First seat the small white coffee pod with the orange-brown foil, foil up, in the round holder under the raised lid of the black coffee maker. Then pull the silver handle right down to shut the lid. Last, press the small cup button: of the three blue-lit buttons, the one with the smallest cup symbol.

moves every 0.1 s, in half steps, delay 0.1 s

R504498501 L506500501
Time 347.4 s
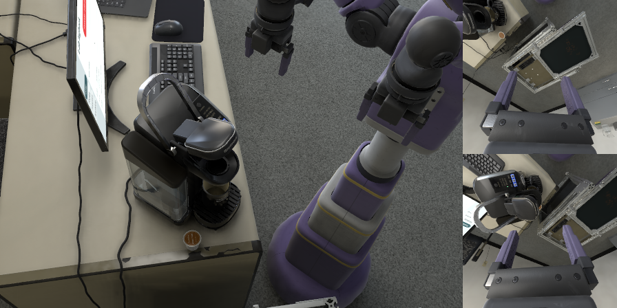C558 R528670410500600500582500443068e542631464 L570650358500600500582500442068e624618370

R503508496492506500500
R500524488482518498500
R496536481470528496500
R493544476462532496500
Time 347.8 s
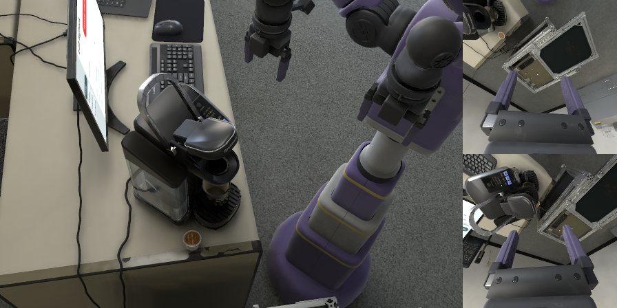C558 R527674408500600491576494436068e541634465 L571650358500600500582500442068e624618370

R493542474460532494500
R495538474463530492500e483584525
R495534474463528490500e499554524
R496534473462530488500e519508528
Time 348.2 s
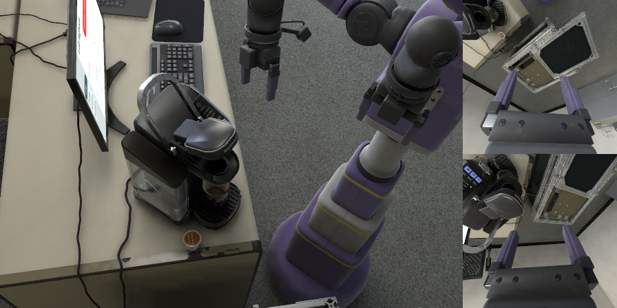C558 R524684402500592462558469425068e537651472 L570650358500600500582500442068e624618370

R493534474460534486500
R491532476456536485500
R486530477457536483500
R486528479459536481500
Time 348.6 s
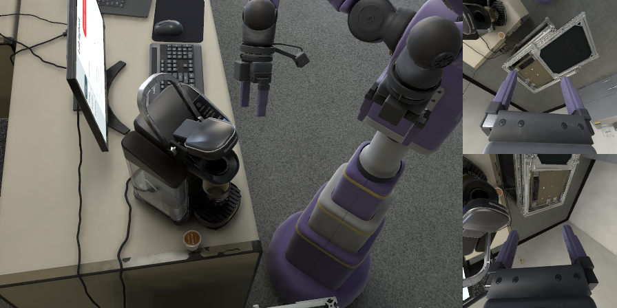C558 R522691396498579438537443426068e542651479 L571650358500600500582500442068e624618370

R486524479461534482500
R489518483469530483500
R490514488474526486500
R492514490476524489500e488478477
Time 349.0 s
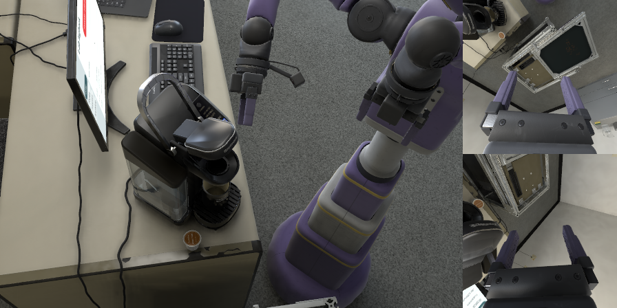C558 R519697390489557419507419442068e542651479 L570650358500600500582500442068e624618370

R494512489476522487500e484454460
R497510487478520487500
R494510489480520490500
R492510488476522487500
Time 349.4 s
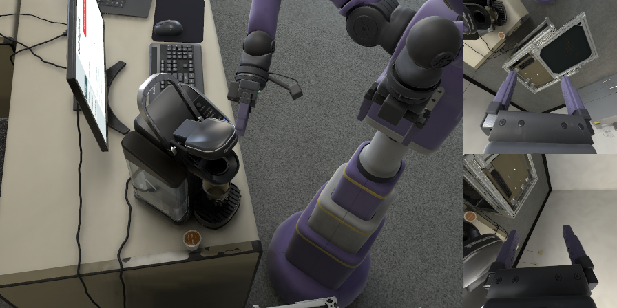C558 R517699388481545413492411456068e539644472 L570650358500600500582500442068e624618370

R491514486469530481500
R487518485466536479500
R485518485466538479500
R487516485464538478500
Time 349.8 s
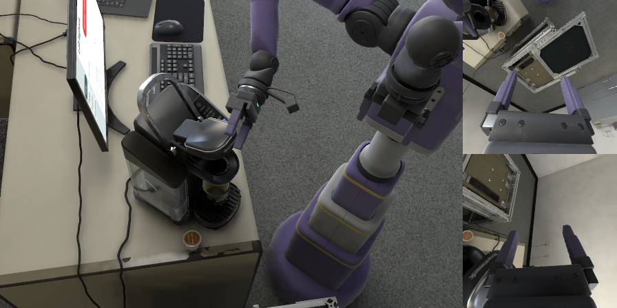C558 R514703384467529410472406480068e535653470 L570650358500600500582500442068e624618370

R487516485464538478500
R487516485466540477500
R488514487466540477500
R488514487464538478500
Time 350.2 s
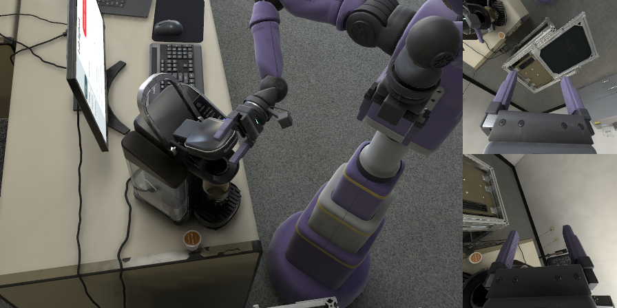C558 R509707381444514418455412516068e535677470 L570650358500600500582500442068e624618370

R489514485464538478500
R488514487466540479500
R488514487466540479500
R488514487466540479500
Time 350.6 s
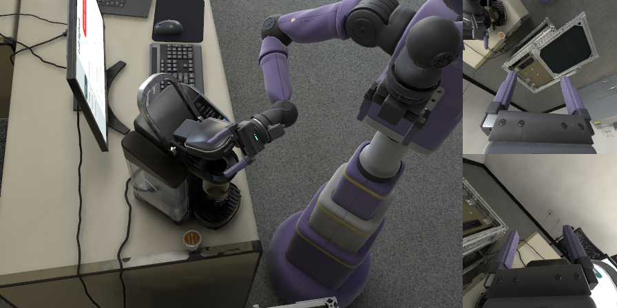C558 R505711378421505439452433557068e541699464 L570650358500600500582500442068e624618370

R488514489468542479500
R488514489468542479500
R490516490468540479500
R490514490468542479500
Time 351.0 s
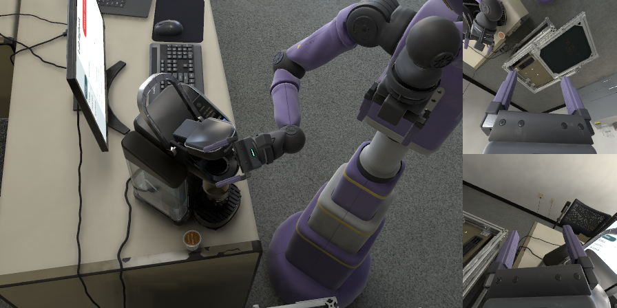C558 R501716376406508466466458584068e549713450 L570650358500600500582500442068e624618370

R490514490468542479500
R490514488467542481500
R490514490469542481500
R493512492471538482500e509488426
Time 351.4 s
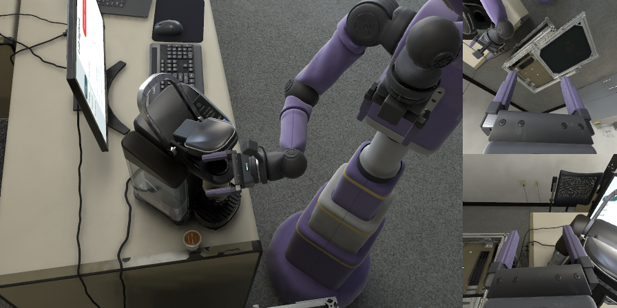C558 R498720373402519494491485598068e557718432 L570650358500600500582500442068e624618370

R495510493477532485500
R497506495484522490500
R502502498493510496500
R504498501
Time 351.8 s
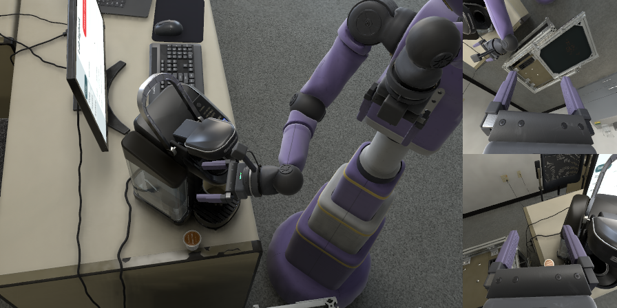C558 R496723372405529511511499599068e559715420 L570650358500600500582500442068e624618370

R504496501500500500500
hold
R502498500
R502504500e506506491 L504506501e494516489
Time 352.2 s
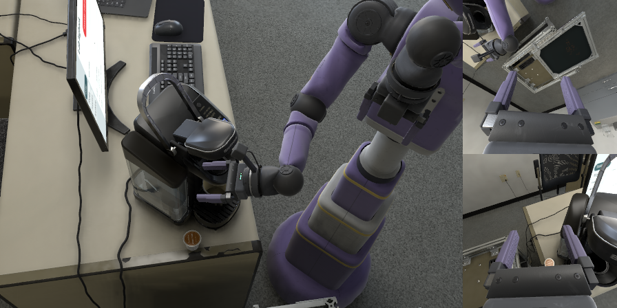C558 R497723371405529511512500599068e559715419 L570650358500600500582500442068e624618370

R504512503e517520487 L504516501e493528482
R504520501e521528486 L506524501e494538480
R504528501e519534486 L506530501e493546482
R504536501e517540485 L506538501e493550482
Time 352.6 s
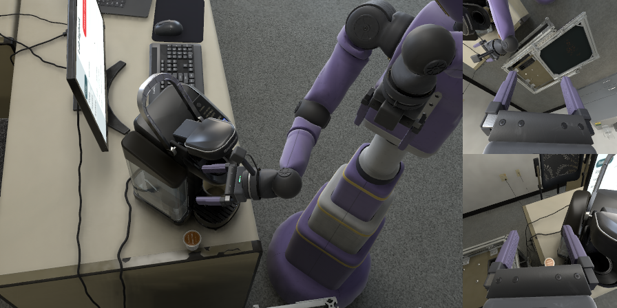C558 R496726371405529511512500599068e562719418 L570653358500600500582500442068e624622367

R504542501e517542487 L506544501e496554481
R504550501e517542487 L506550501e496554479
R504544503e513540488 L504546501e495552485
R504536503e508538489 L504538501e492550490
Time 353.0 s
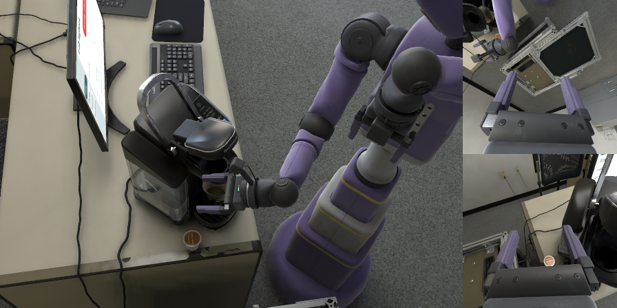C558 R496737371405529511512500599068e567729416 L570665358500600500582500442068e624633363

R504536501e506538489 L505538503e494548491
R504536501e506538489 L506540501e494548491
R504538501e506538489 L504540501e492550490
R504538501e504538491 L504538501e491550492
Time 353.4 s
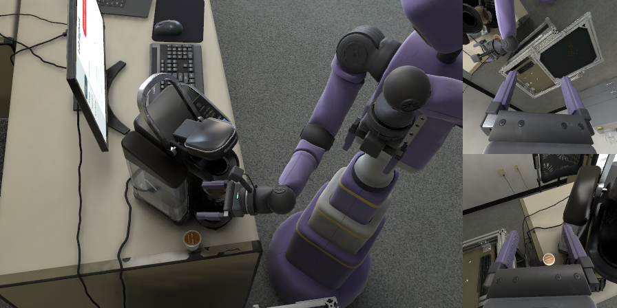C558 R496746371405529512512500599068e569739415 L570674358500600500582500442068e624643361

R504538503e504538491 L504540501e493548492
R504536503e504538491 L504540503e493548492
R504538501e504538489 L505540503e494550491
R502538500e504538489 L506538501e494550491
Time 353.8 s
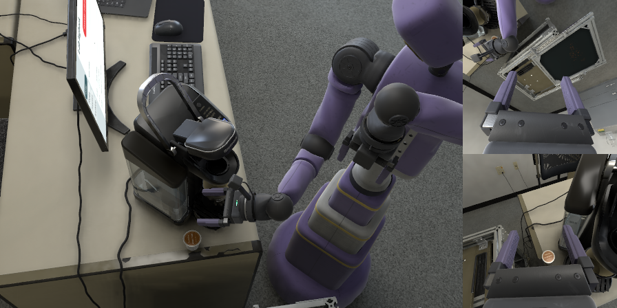C558 R497754372405529512512500599068e571748414 L570682358500600500582500442068e623653359

R502536500e504538491 L504538501e491548492
R504538501e504538491 L504542501e491548492
R504536503e504538491 L504540501e493548492
R504538503e504538491 L504540503e493548492
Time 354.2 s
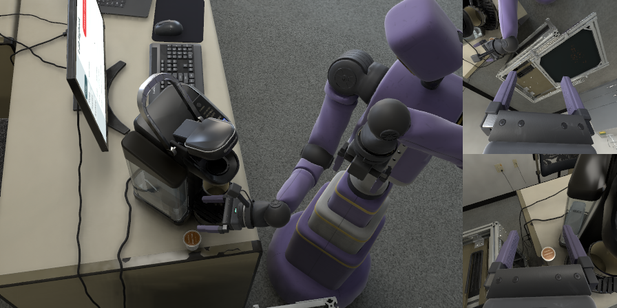C558 R497764371405529512512500599068e573757413 L570692358500600500582500442068e623663357

R504538501e502538490 L504538503e493548492
R502538500e502538490 L504538501e491548492
R502534502500500500500e502538490 L504538501e493548492
R502538502e504538491 L504542501e494548491
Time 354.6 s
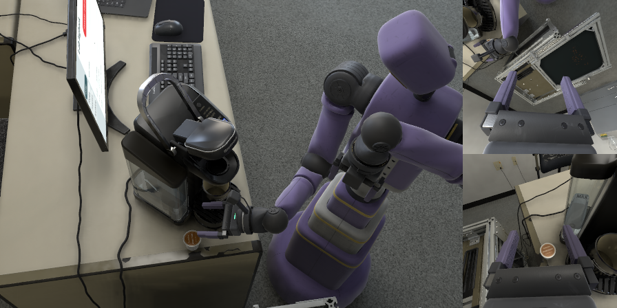C558 R497773371405529512512500599068e574766411 L570700358500600500582500442068e622673355

R504538501e504538491 L504540503e494548491
R504536501e502538490 L504538503e491548492
R502536502e502538490 L504536501e491548492
R502538502e504538489 L504538501e492548490
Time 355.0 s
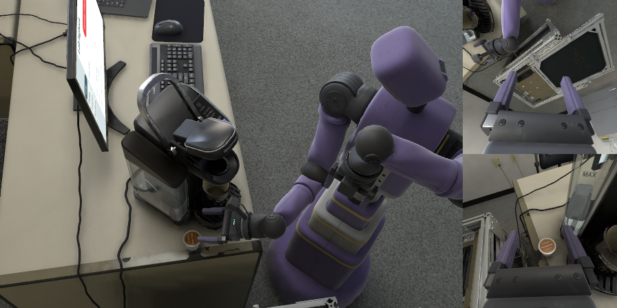C558 R497782371405529512512500599068e576775410 L570709358500600500582500442068e622683353

R502538500e504538489 L504540503e492550490
R504536501e504538489 L504540503e492550490
R504532503e506538489 L504536501e491548492
R502528502e505536487 L504530503e489546496
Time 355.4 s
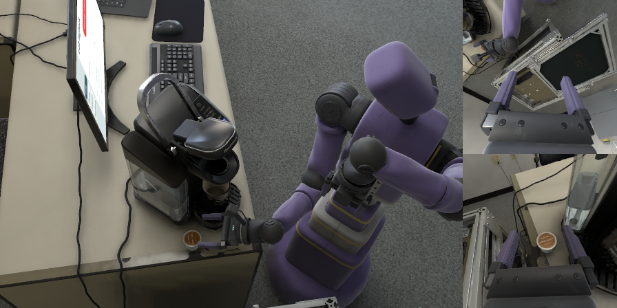C558 R497790371405529512512500599068e578784409 L570717358500600500582500442068e621693351

R502520500e505530485 L504522503e490538498
R502510502e505516487 L504512503e494524499
Re504502491 L505504503
hold
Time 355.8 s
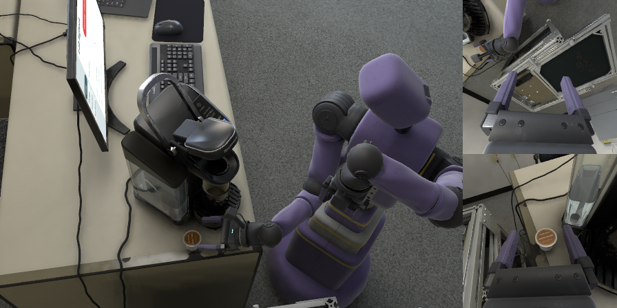C558 R496794372405529512512500599068e580791406 L570722358500600500582500442068e620701351

R504500501
hold
hold
R482522508498508500500e469500504
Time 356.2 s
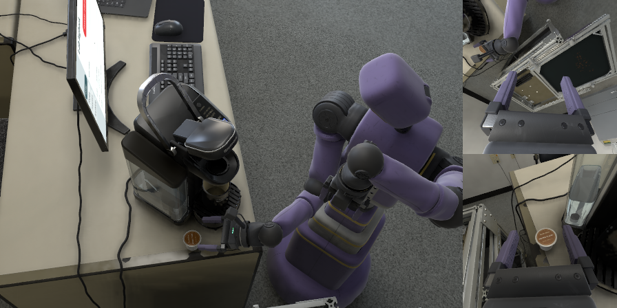C558 R497794371405529512512500599068e580791406 L571722358500600500582500442068e620701351

R464544515498514500500e446498505
R464550515500516500500
R475550513500514500500
R486542509
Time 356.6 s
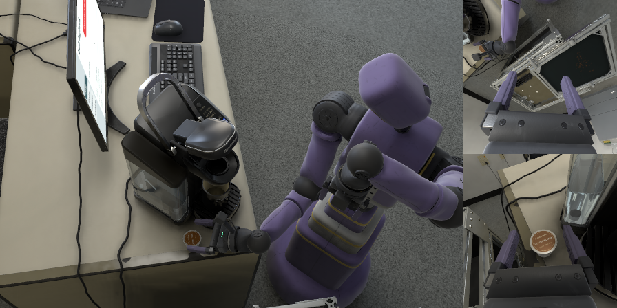C558 R490804374407529521522500598068e573790406 L570722358500600500582500442068e620701351

R495532505500502500500
R502518502
hold
hold
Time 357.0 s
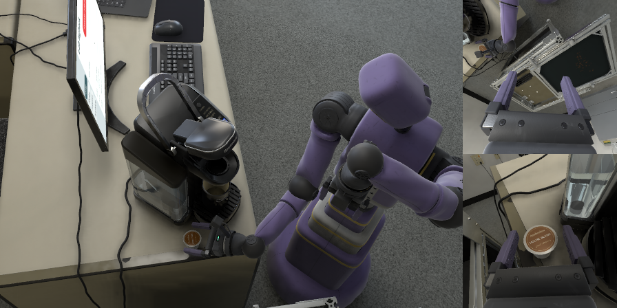C558 R488810375407529523524500597068e569789406 L571722358500600500582500442068e620701351

R502496500500500500480
hold
hold
hold
R504498501498500500497
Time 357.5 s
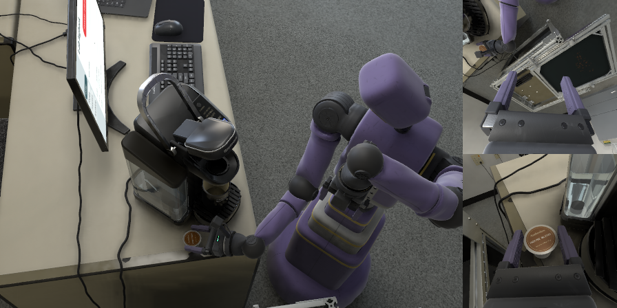C558 R488810374407529523524500597050e569789406 L571722358500600500582500442068e620701351

hold
hold
hold
hold
R502494502e499490494 L504494503
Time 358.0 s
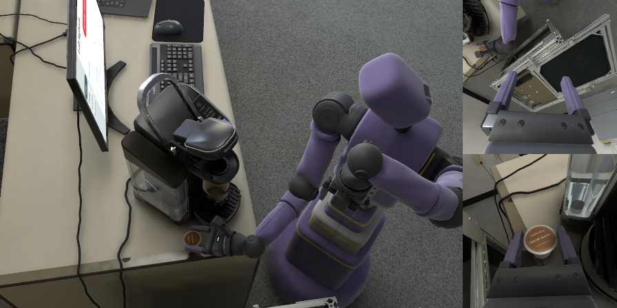C558 R488810374407529523524501597050e569789406 L571722358500600500582500442068e620701351

R502478502e510472484 L504480503e497484504
R504460503e515452479 L505464503e499468506
R506454501e512444480 L505456503e499462506
R504456501e506444481 L504458501e497462505
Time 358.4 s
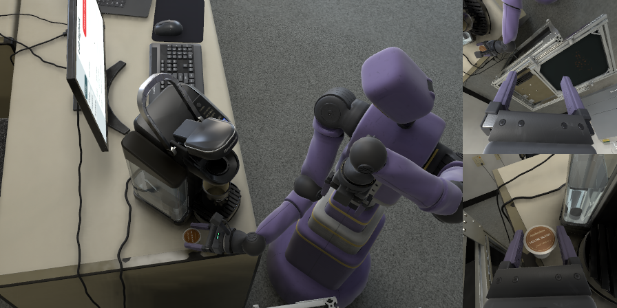C558 R488806374407530523524501597050e572784403 L571718358500600500582500442068e620696352

R502466500e501450484 L502470500e498470502
Re500468488 L500486500e496486499
hold
L504500501
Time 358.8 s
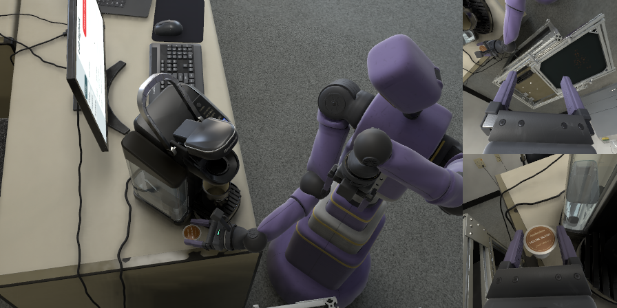C558 R488799374407530523524501597050e574774400 L571711358500600500582500442068e620690352

hold
hold
R511472504500508500500
R521444506502518500500e498490489
R535424507502524500500e498492491
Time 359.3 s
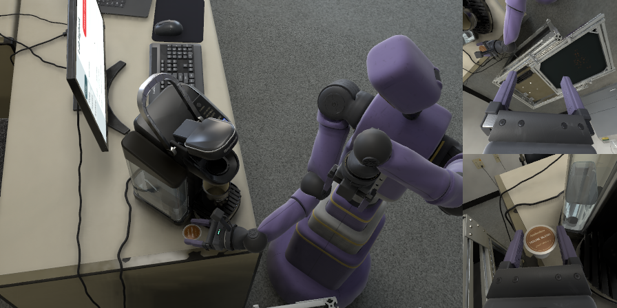C558 R488798374408530524525501597050e575774399 L571711358500600500582500442068e620690352

R549414508500526502500e502492490
R559410510500526502500e502492490
R563412511502524500500e496490491
R563412513502524500500e488490489
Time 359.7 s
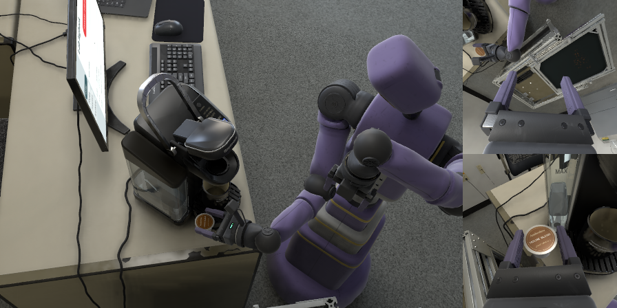C558 R499779376414529542544501590050e577773398 L571711358500600500582500442068e620690352

R564412515500524500500e489484483
R561412519500524500500e497476475
R558412524502526500500
R548412534502530502500
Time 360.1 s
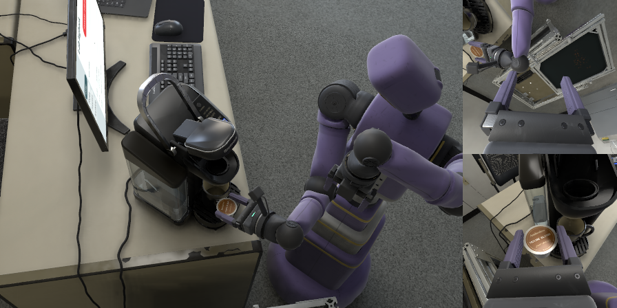C558 R512760378422530556558500581050e577770395 L571711358500600500582500442068e620690352

R534418542502530502500
R513438544502526500500
R494462540500522500500
R493480525500514500500
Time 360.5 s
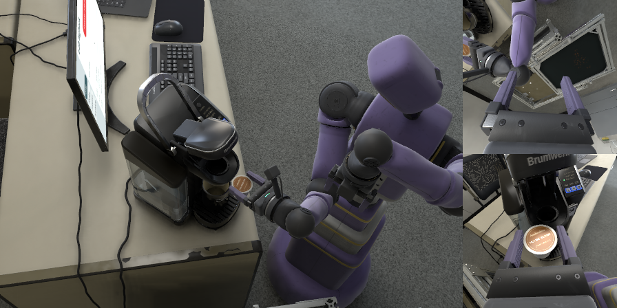C558 R519744386435529570573500568050e575764390 L571711358500600500582500442068e620690352

hold
hold
R504498503502500502500
hold
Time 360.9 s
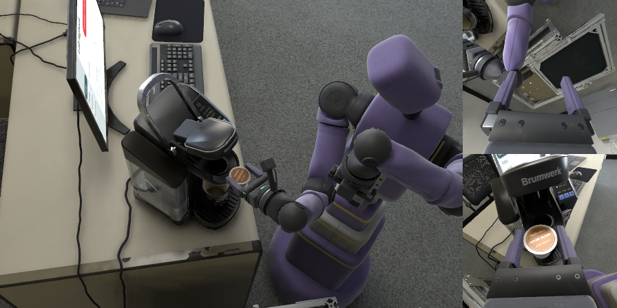C558 R518742389440530574577500563050e573763389 L571711358500600500582500442068e620690352

hold
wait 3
R503496505
hold
hold
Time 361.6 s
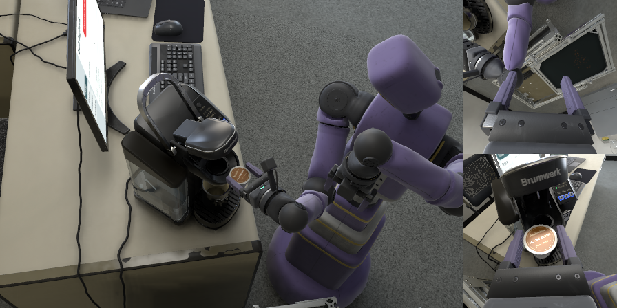C558 R518742389439529574577500563050e573763389 L571711358500600500582500442068e620690352

hold
R490502518
R476506536
R468506544
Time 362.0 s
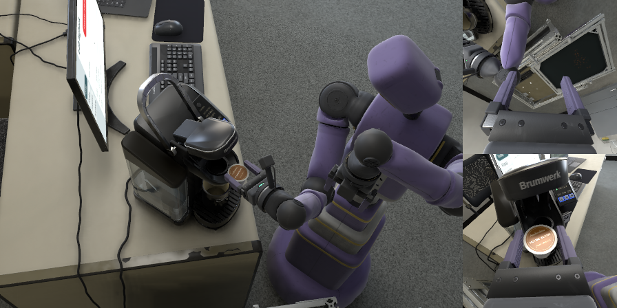C558 R516742392439529574577500563050e572764390 L571711358500600500582500442068e620690352

R466506548
R467508548
R470508545
R477508534
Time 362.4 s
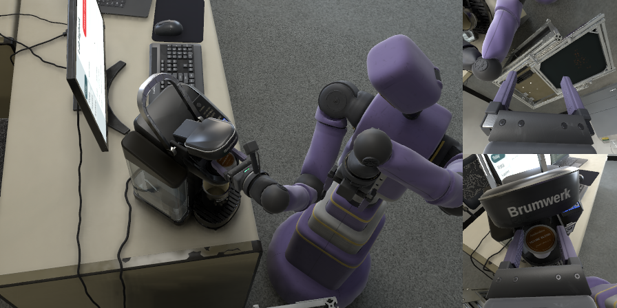C558 R508744402439529574577500563050e568768394 L571711358500600500582500442068e620690352

R485508521e485508515
R496504511
hold
hold
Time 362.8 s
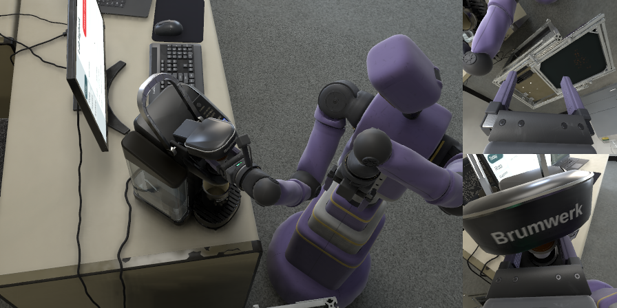C558 R505745406439529574577500563050e566770398 L570711358500600500582500442068e620690352

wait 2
R504518501
R502536500
R502538500
R504534503
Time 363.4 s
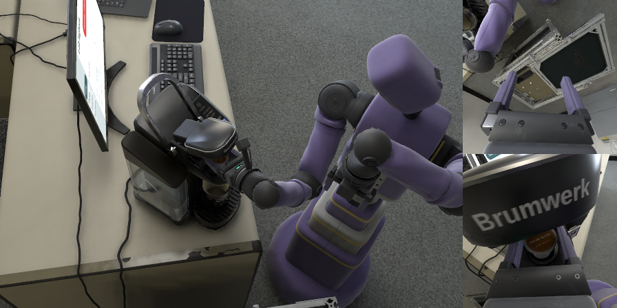C558 R505750406439528574577500563050e567771399 L571711358500600500582500442068e620690352

R504526503498500498500
R502518500
R502510500500500500500
hold
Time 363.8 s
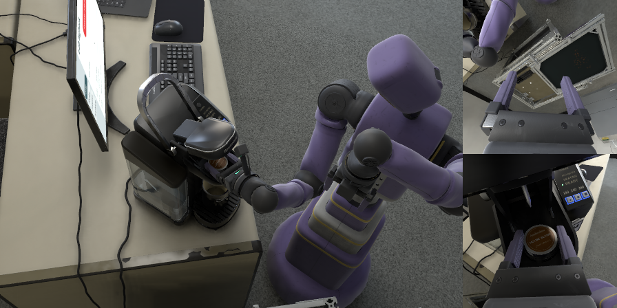C558 R505755406439529574577500563050e569774401 L571711358500600500582500442068e620690352

hold
R504496501500500500507
hold
hold
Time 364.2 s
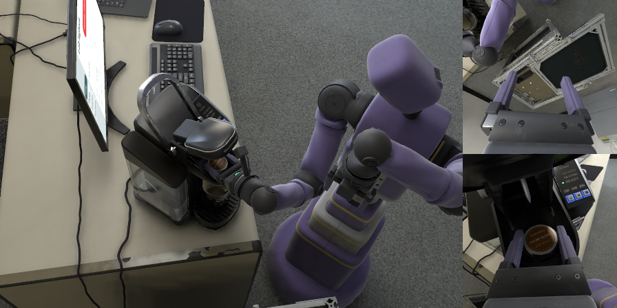C558 R505756406439529574577499563050e569774401 L571711358500600500582500442068e620690352

hold
R502498498
R511490486
R520480473
R528476465
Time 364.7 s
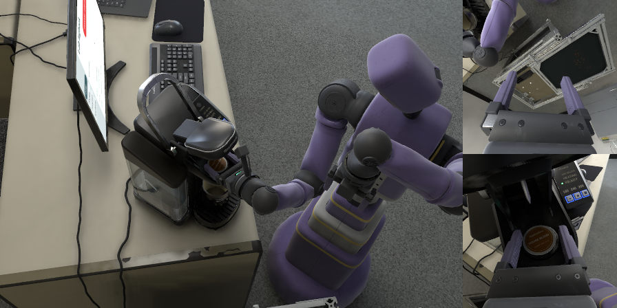C558 R505756406440529574577499563057e570773400 L571711358500600500582500442068e620690352

R532476464
R531480468
R526484475
R515492487
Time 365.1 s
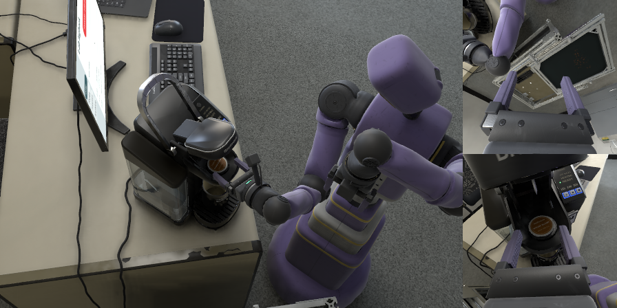C558 R512751397439529574577499563057e572769395 L571711358500600500582500442068e620690352

hold
hold
hold
R527490518500500500460
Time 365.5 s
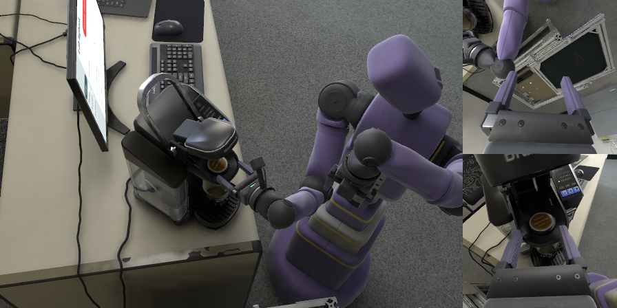C558 R513750395440529574577499563057e573769394 L571711358500600500582500442068e620690352

R552478533498500500460
R563464550498498500460e529516510
R565452562498496500460e512514513
R550440572498492498463e493504505
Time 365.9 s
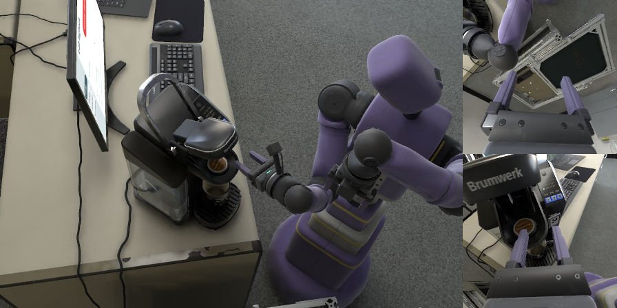C558 R524744403438530572576500565030e578771396 L571711358500600500582500442068e620690352

R529432576497490495500e482486486
R503428574497488495500e481460463
R483426572497484495500
R466426566495482495500
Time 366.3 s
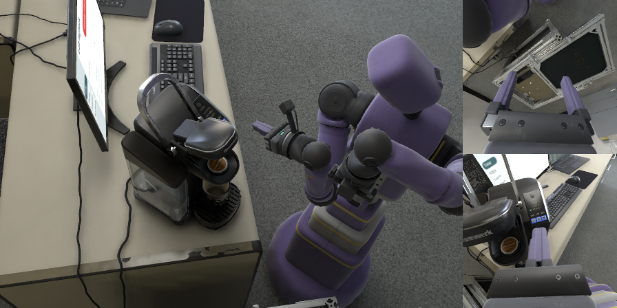C558 R528732417434535566571500571000e576768393 L571711358500600500582500442068e620690352

R450428563495480495500
R439434559495478493500
R432438553493474492500
R424442550493472492500
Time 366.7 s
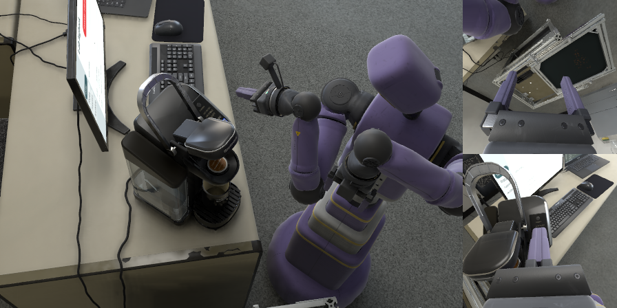C558 R515715432426544551557499582000e562746383 L571711358500600500582500442068e620690352

R419448544493472492500e428404530
R416456540491470492500
R415462535489466492500
R418472530489466492500
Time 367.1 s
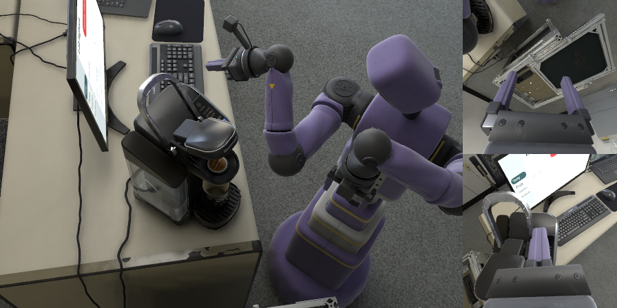C558 R496706441421553531537502593000e546723389 L570711358500600500582500442068e620690352

R421482524489466492500
R429492518489464492500
R436500513488464489500
R445508509488466489500
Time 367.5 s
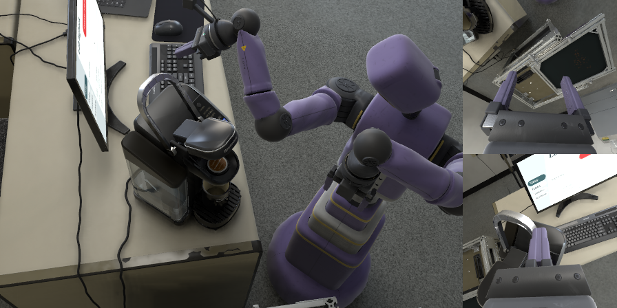C558 R478703446421562505512508599000e537708402 L570711358500600500582500442068e620690352

R452516506489466492500
R461524502489466492500
R468532497488466489500
R477536495490470490500
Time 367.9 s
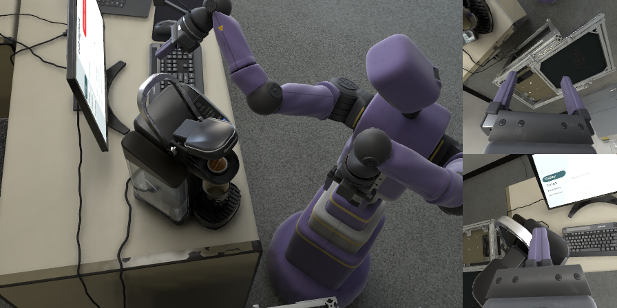C558 R468708446429568480488517598000e532702416 L570711358500600500582500442068e620690352

R485536495491472492500
R493534494491476494500
R497534493491478492500
R502536492493480492500
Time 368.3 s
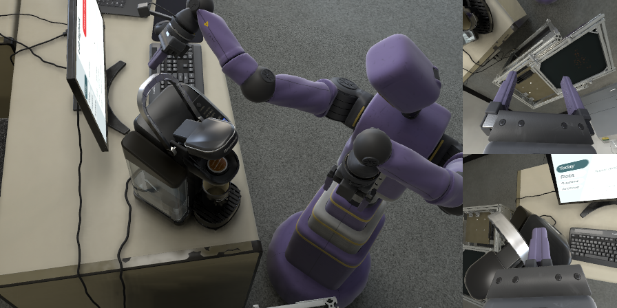C558 R464715445439570464472524593000e529702425 L570711358500600500582500442068e620690352

R504534491495480495500
R508522489496486497500
R515504489502492500500
R526480485511498506500e513484466
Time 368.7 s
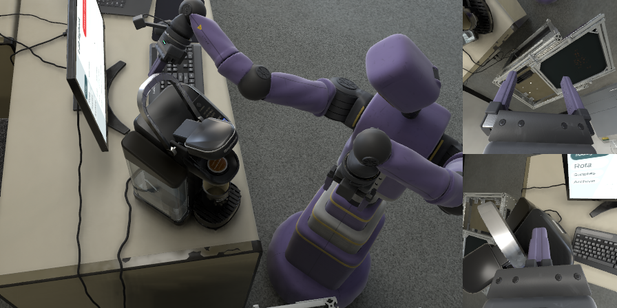C558 R464723443448571453460529587000e528705428 L570711358500600500582500442068e620690352

R535460479518502512500e528466445
R549450469523506515500e540466425
R559446461527508516500e553470413
R567452455532506515500e557488412
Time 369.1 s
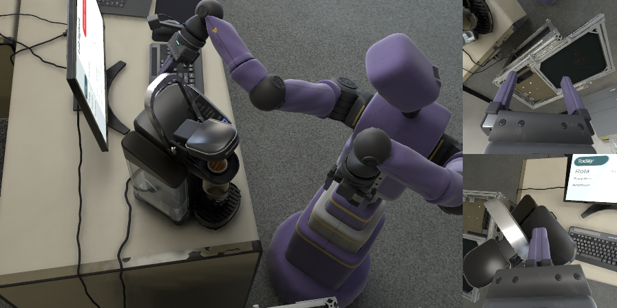C558 R472714438440572465460512591000e534699416 L571711358500600500582500442068e620690352

R574462450532506513500
R577474446532506511500
R578486447533504509500
R580500447533504507500
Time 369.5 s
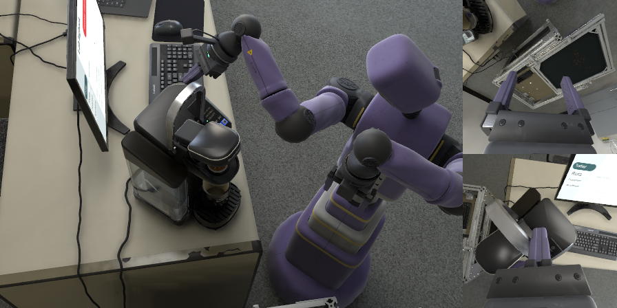C558 R486708428432572483464488593000e547700396 L571711358500600500582500442068e620690352

R581512445533504507500e563572433
R578524449534502505500e559590443
R573536452534502503500e543606462
R564544458534502503500e529616479
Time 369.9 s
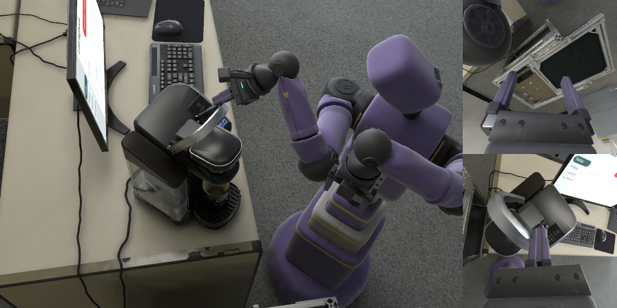C558 R505711415427569506468459586000e561714382 L571711358500600500582500442068e620690352

R557550463535500501500e522624494
R550556467535500501500e518618510
R543562470535502499500e520614523
R536564475535502497500e520606533
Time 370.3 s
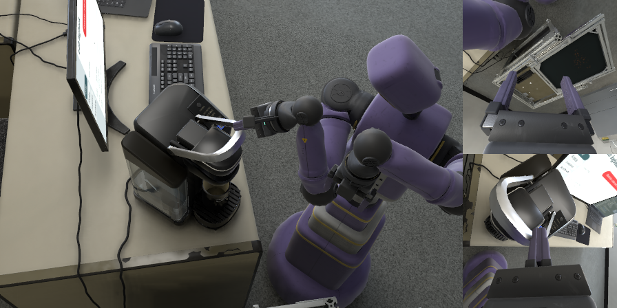C558 R517722407426563524470437572000e567740380 L571711358500600500582500442068e620689352

R530566482533502497500e531594537
R523564486531502496500e537578536
R519558490527502496500e533562536
R511548494523500497500
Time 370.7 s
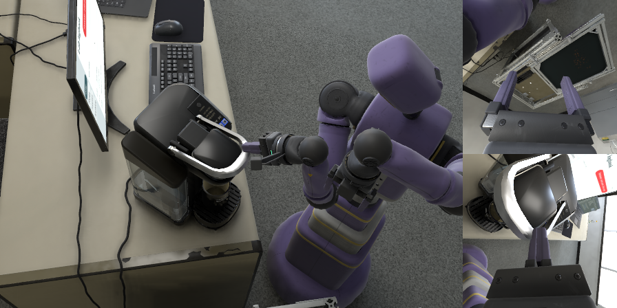C558 R522737402427555541470421554000e574761387 L571711358500600500582500442068e620689352

R509540496517500495500
R507536497515502495500
R504532499515502495500
R504528501513502497500
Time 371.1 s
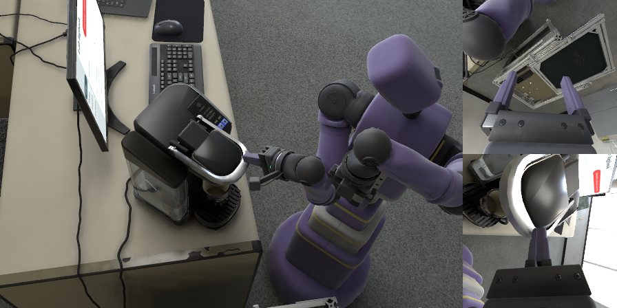C558 R523745402429550549469415542000e579769394 L571711358500600500582500442068e620689352

R504522501509502496500
R502516500507502497500
R502514500507500497500
R502508502
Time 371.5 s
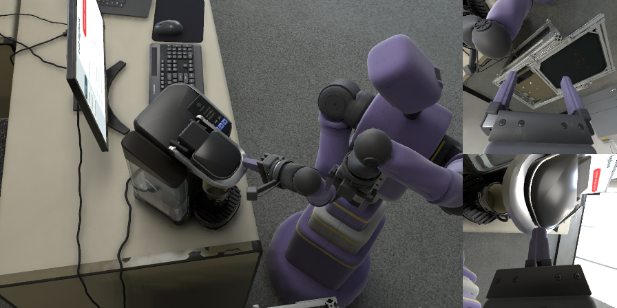C558 R523750401431548554467413536000e580772397 L571711358500600500582500442068e620689352

hold
hold
R501482513495496495500
R502466529488494487500
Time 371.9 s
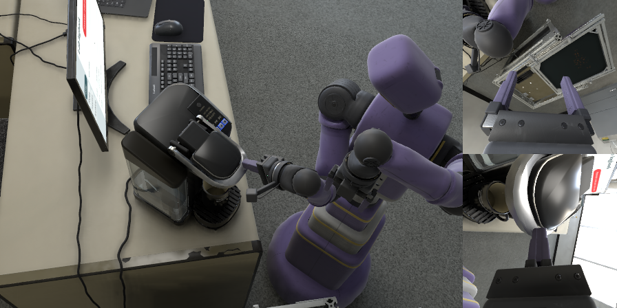C558 R523751402431549553466413535000e581773398 L571711358500600500582500442068e620689352

R493468554485492485500
R483478574485488483500
R471488580487490483500e437472487
R466498575489492485500e429474497
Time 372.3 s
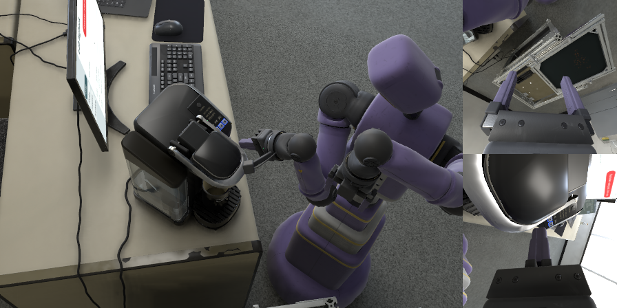C558 R521745412434561544454421541000e575767392 L571711358500600500582500442068e620689352

R465506562488492487500e443474498
R466510546490494490500e465472493
R464514533492494490500e470476496
R463518523493494492500e476480499
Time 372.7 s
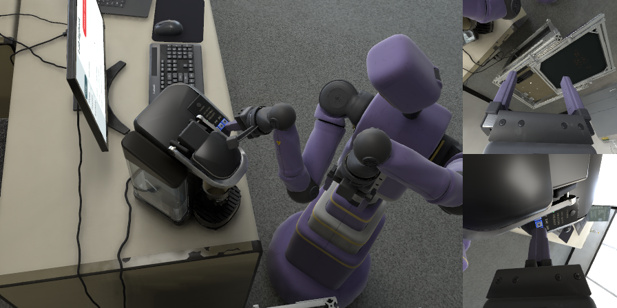C558 R512747426439572533443431545000e562761391 L570711358500600500582500442068e620689352

R469520514495496495500e491486496
R478522508497498495500e498496498
R487520505
R493516505
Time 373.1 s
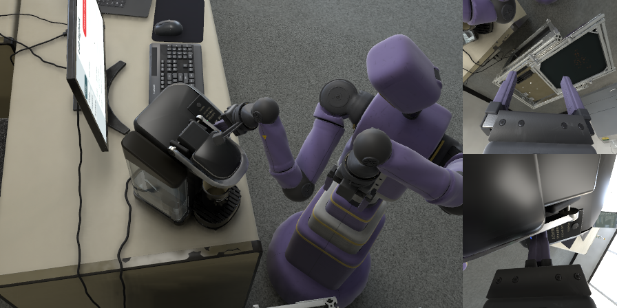C558 R505752429442576529438436546000e559758391 L570711358500600500582500442068e620689352

R497512505
R499510504
hold
R504496501
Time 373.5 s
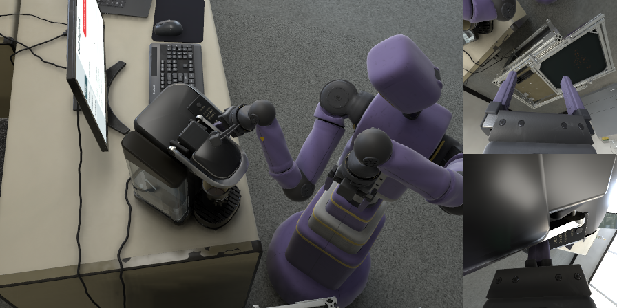C558 R504755430442576529439436545000e559760392 L571711358500600500582500442068e620689352

R513474495
R525448489
R541428488e496444469
R551422490500500502540e505430464
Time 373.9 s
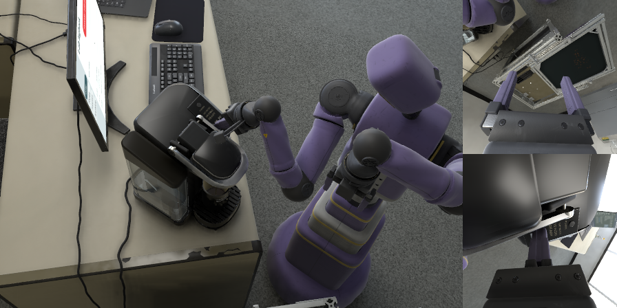C558 R507747428442576529438436545000e558756390 L570711358500600500582500442068e620690352

R550432494500500500540e508440471
R539450498500500500540
R522474501500500500540
R508492502500500500540
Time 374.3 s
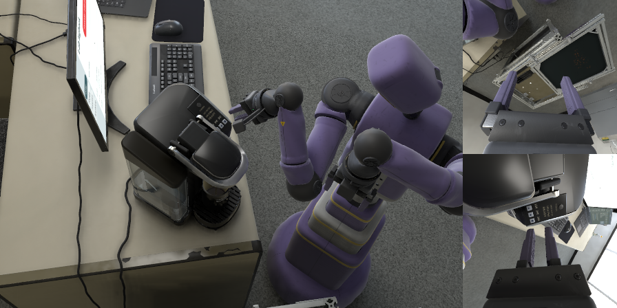C558 R516735426441576528438436545022e559743384 L571711358500600500582500442068e620689352

R504498503500500500539
hold
hold
hold
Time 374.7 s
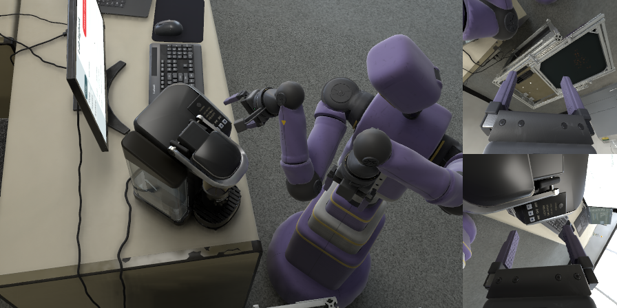C558 R516735427441576528438436545068e559742383 L570711358500600500582500442068e620689352

hold
hold
hold
R502496498
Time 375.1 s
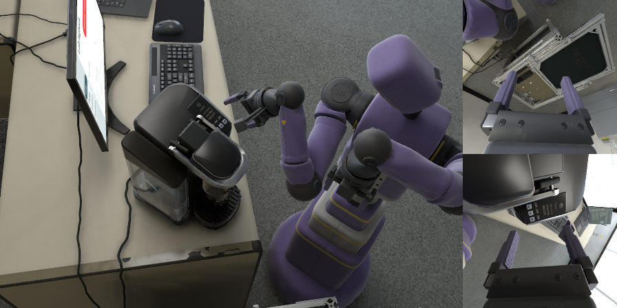C558 R516735427441576528438436545068e559742383 L571711358500600500582500442068e620689352

hold
R504498501
hold
hold
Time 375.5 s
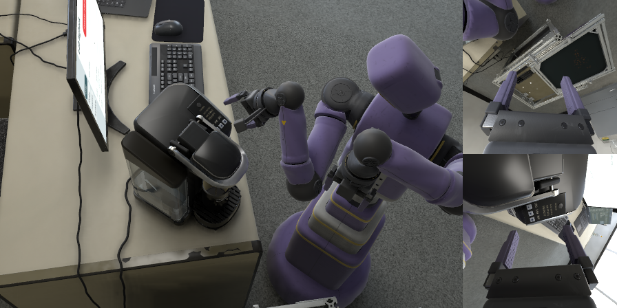C558 R516734426441576528438436545068e559742383 L571711358500600500582500442068e620689352

hold
hold
hold
hold
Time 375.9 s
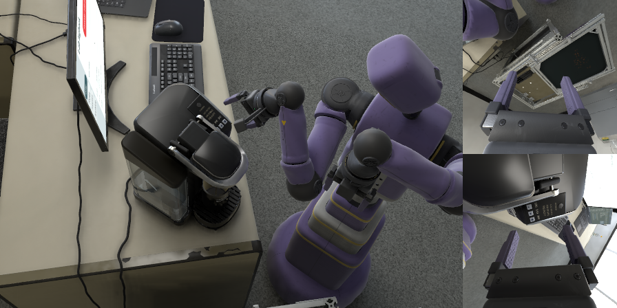C558 R516734426441576528438436545068e559742383 L571711358500600500582500442068e620689352

hold
hold
hold
hold
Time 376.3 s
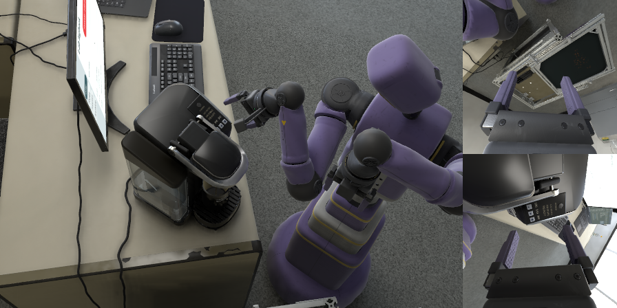C558 R516734426441576528438436545068e559742383 L571711358500600500582500442068e620689352

hold
hold
hold
hold
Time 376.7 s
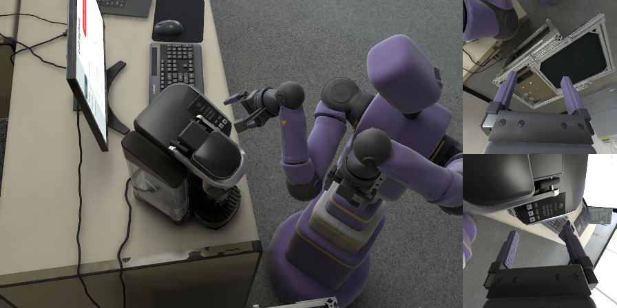C558 R516734426441576528438436545068e559742383 L571711358500600500582500442068e620689352

done
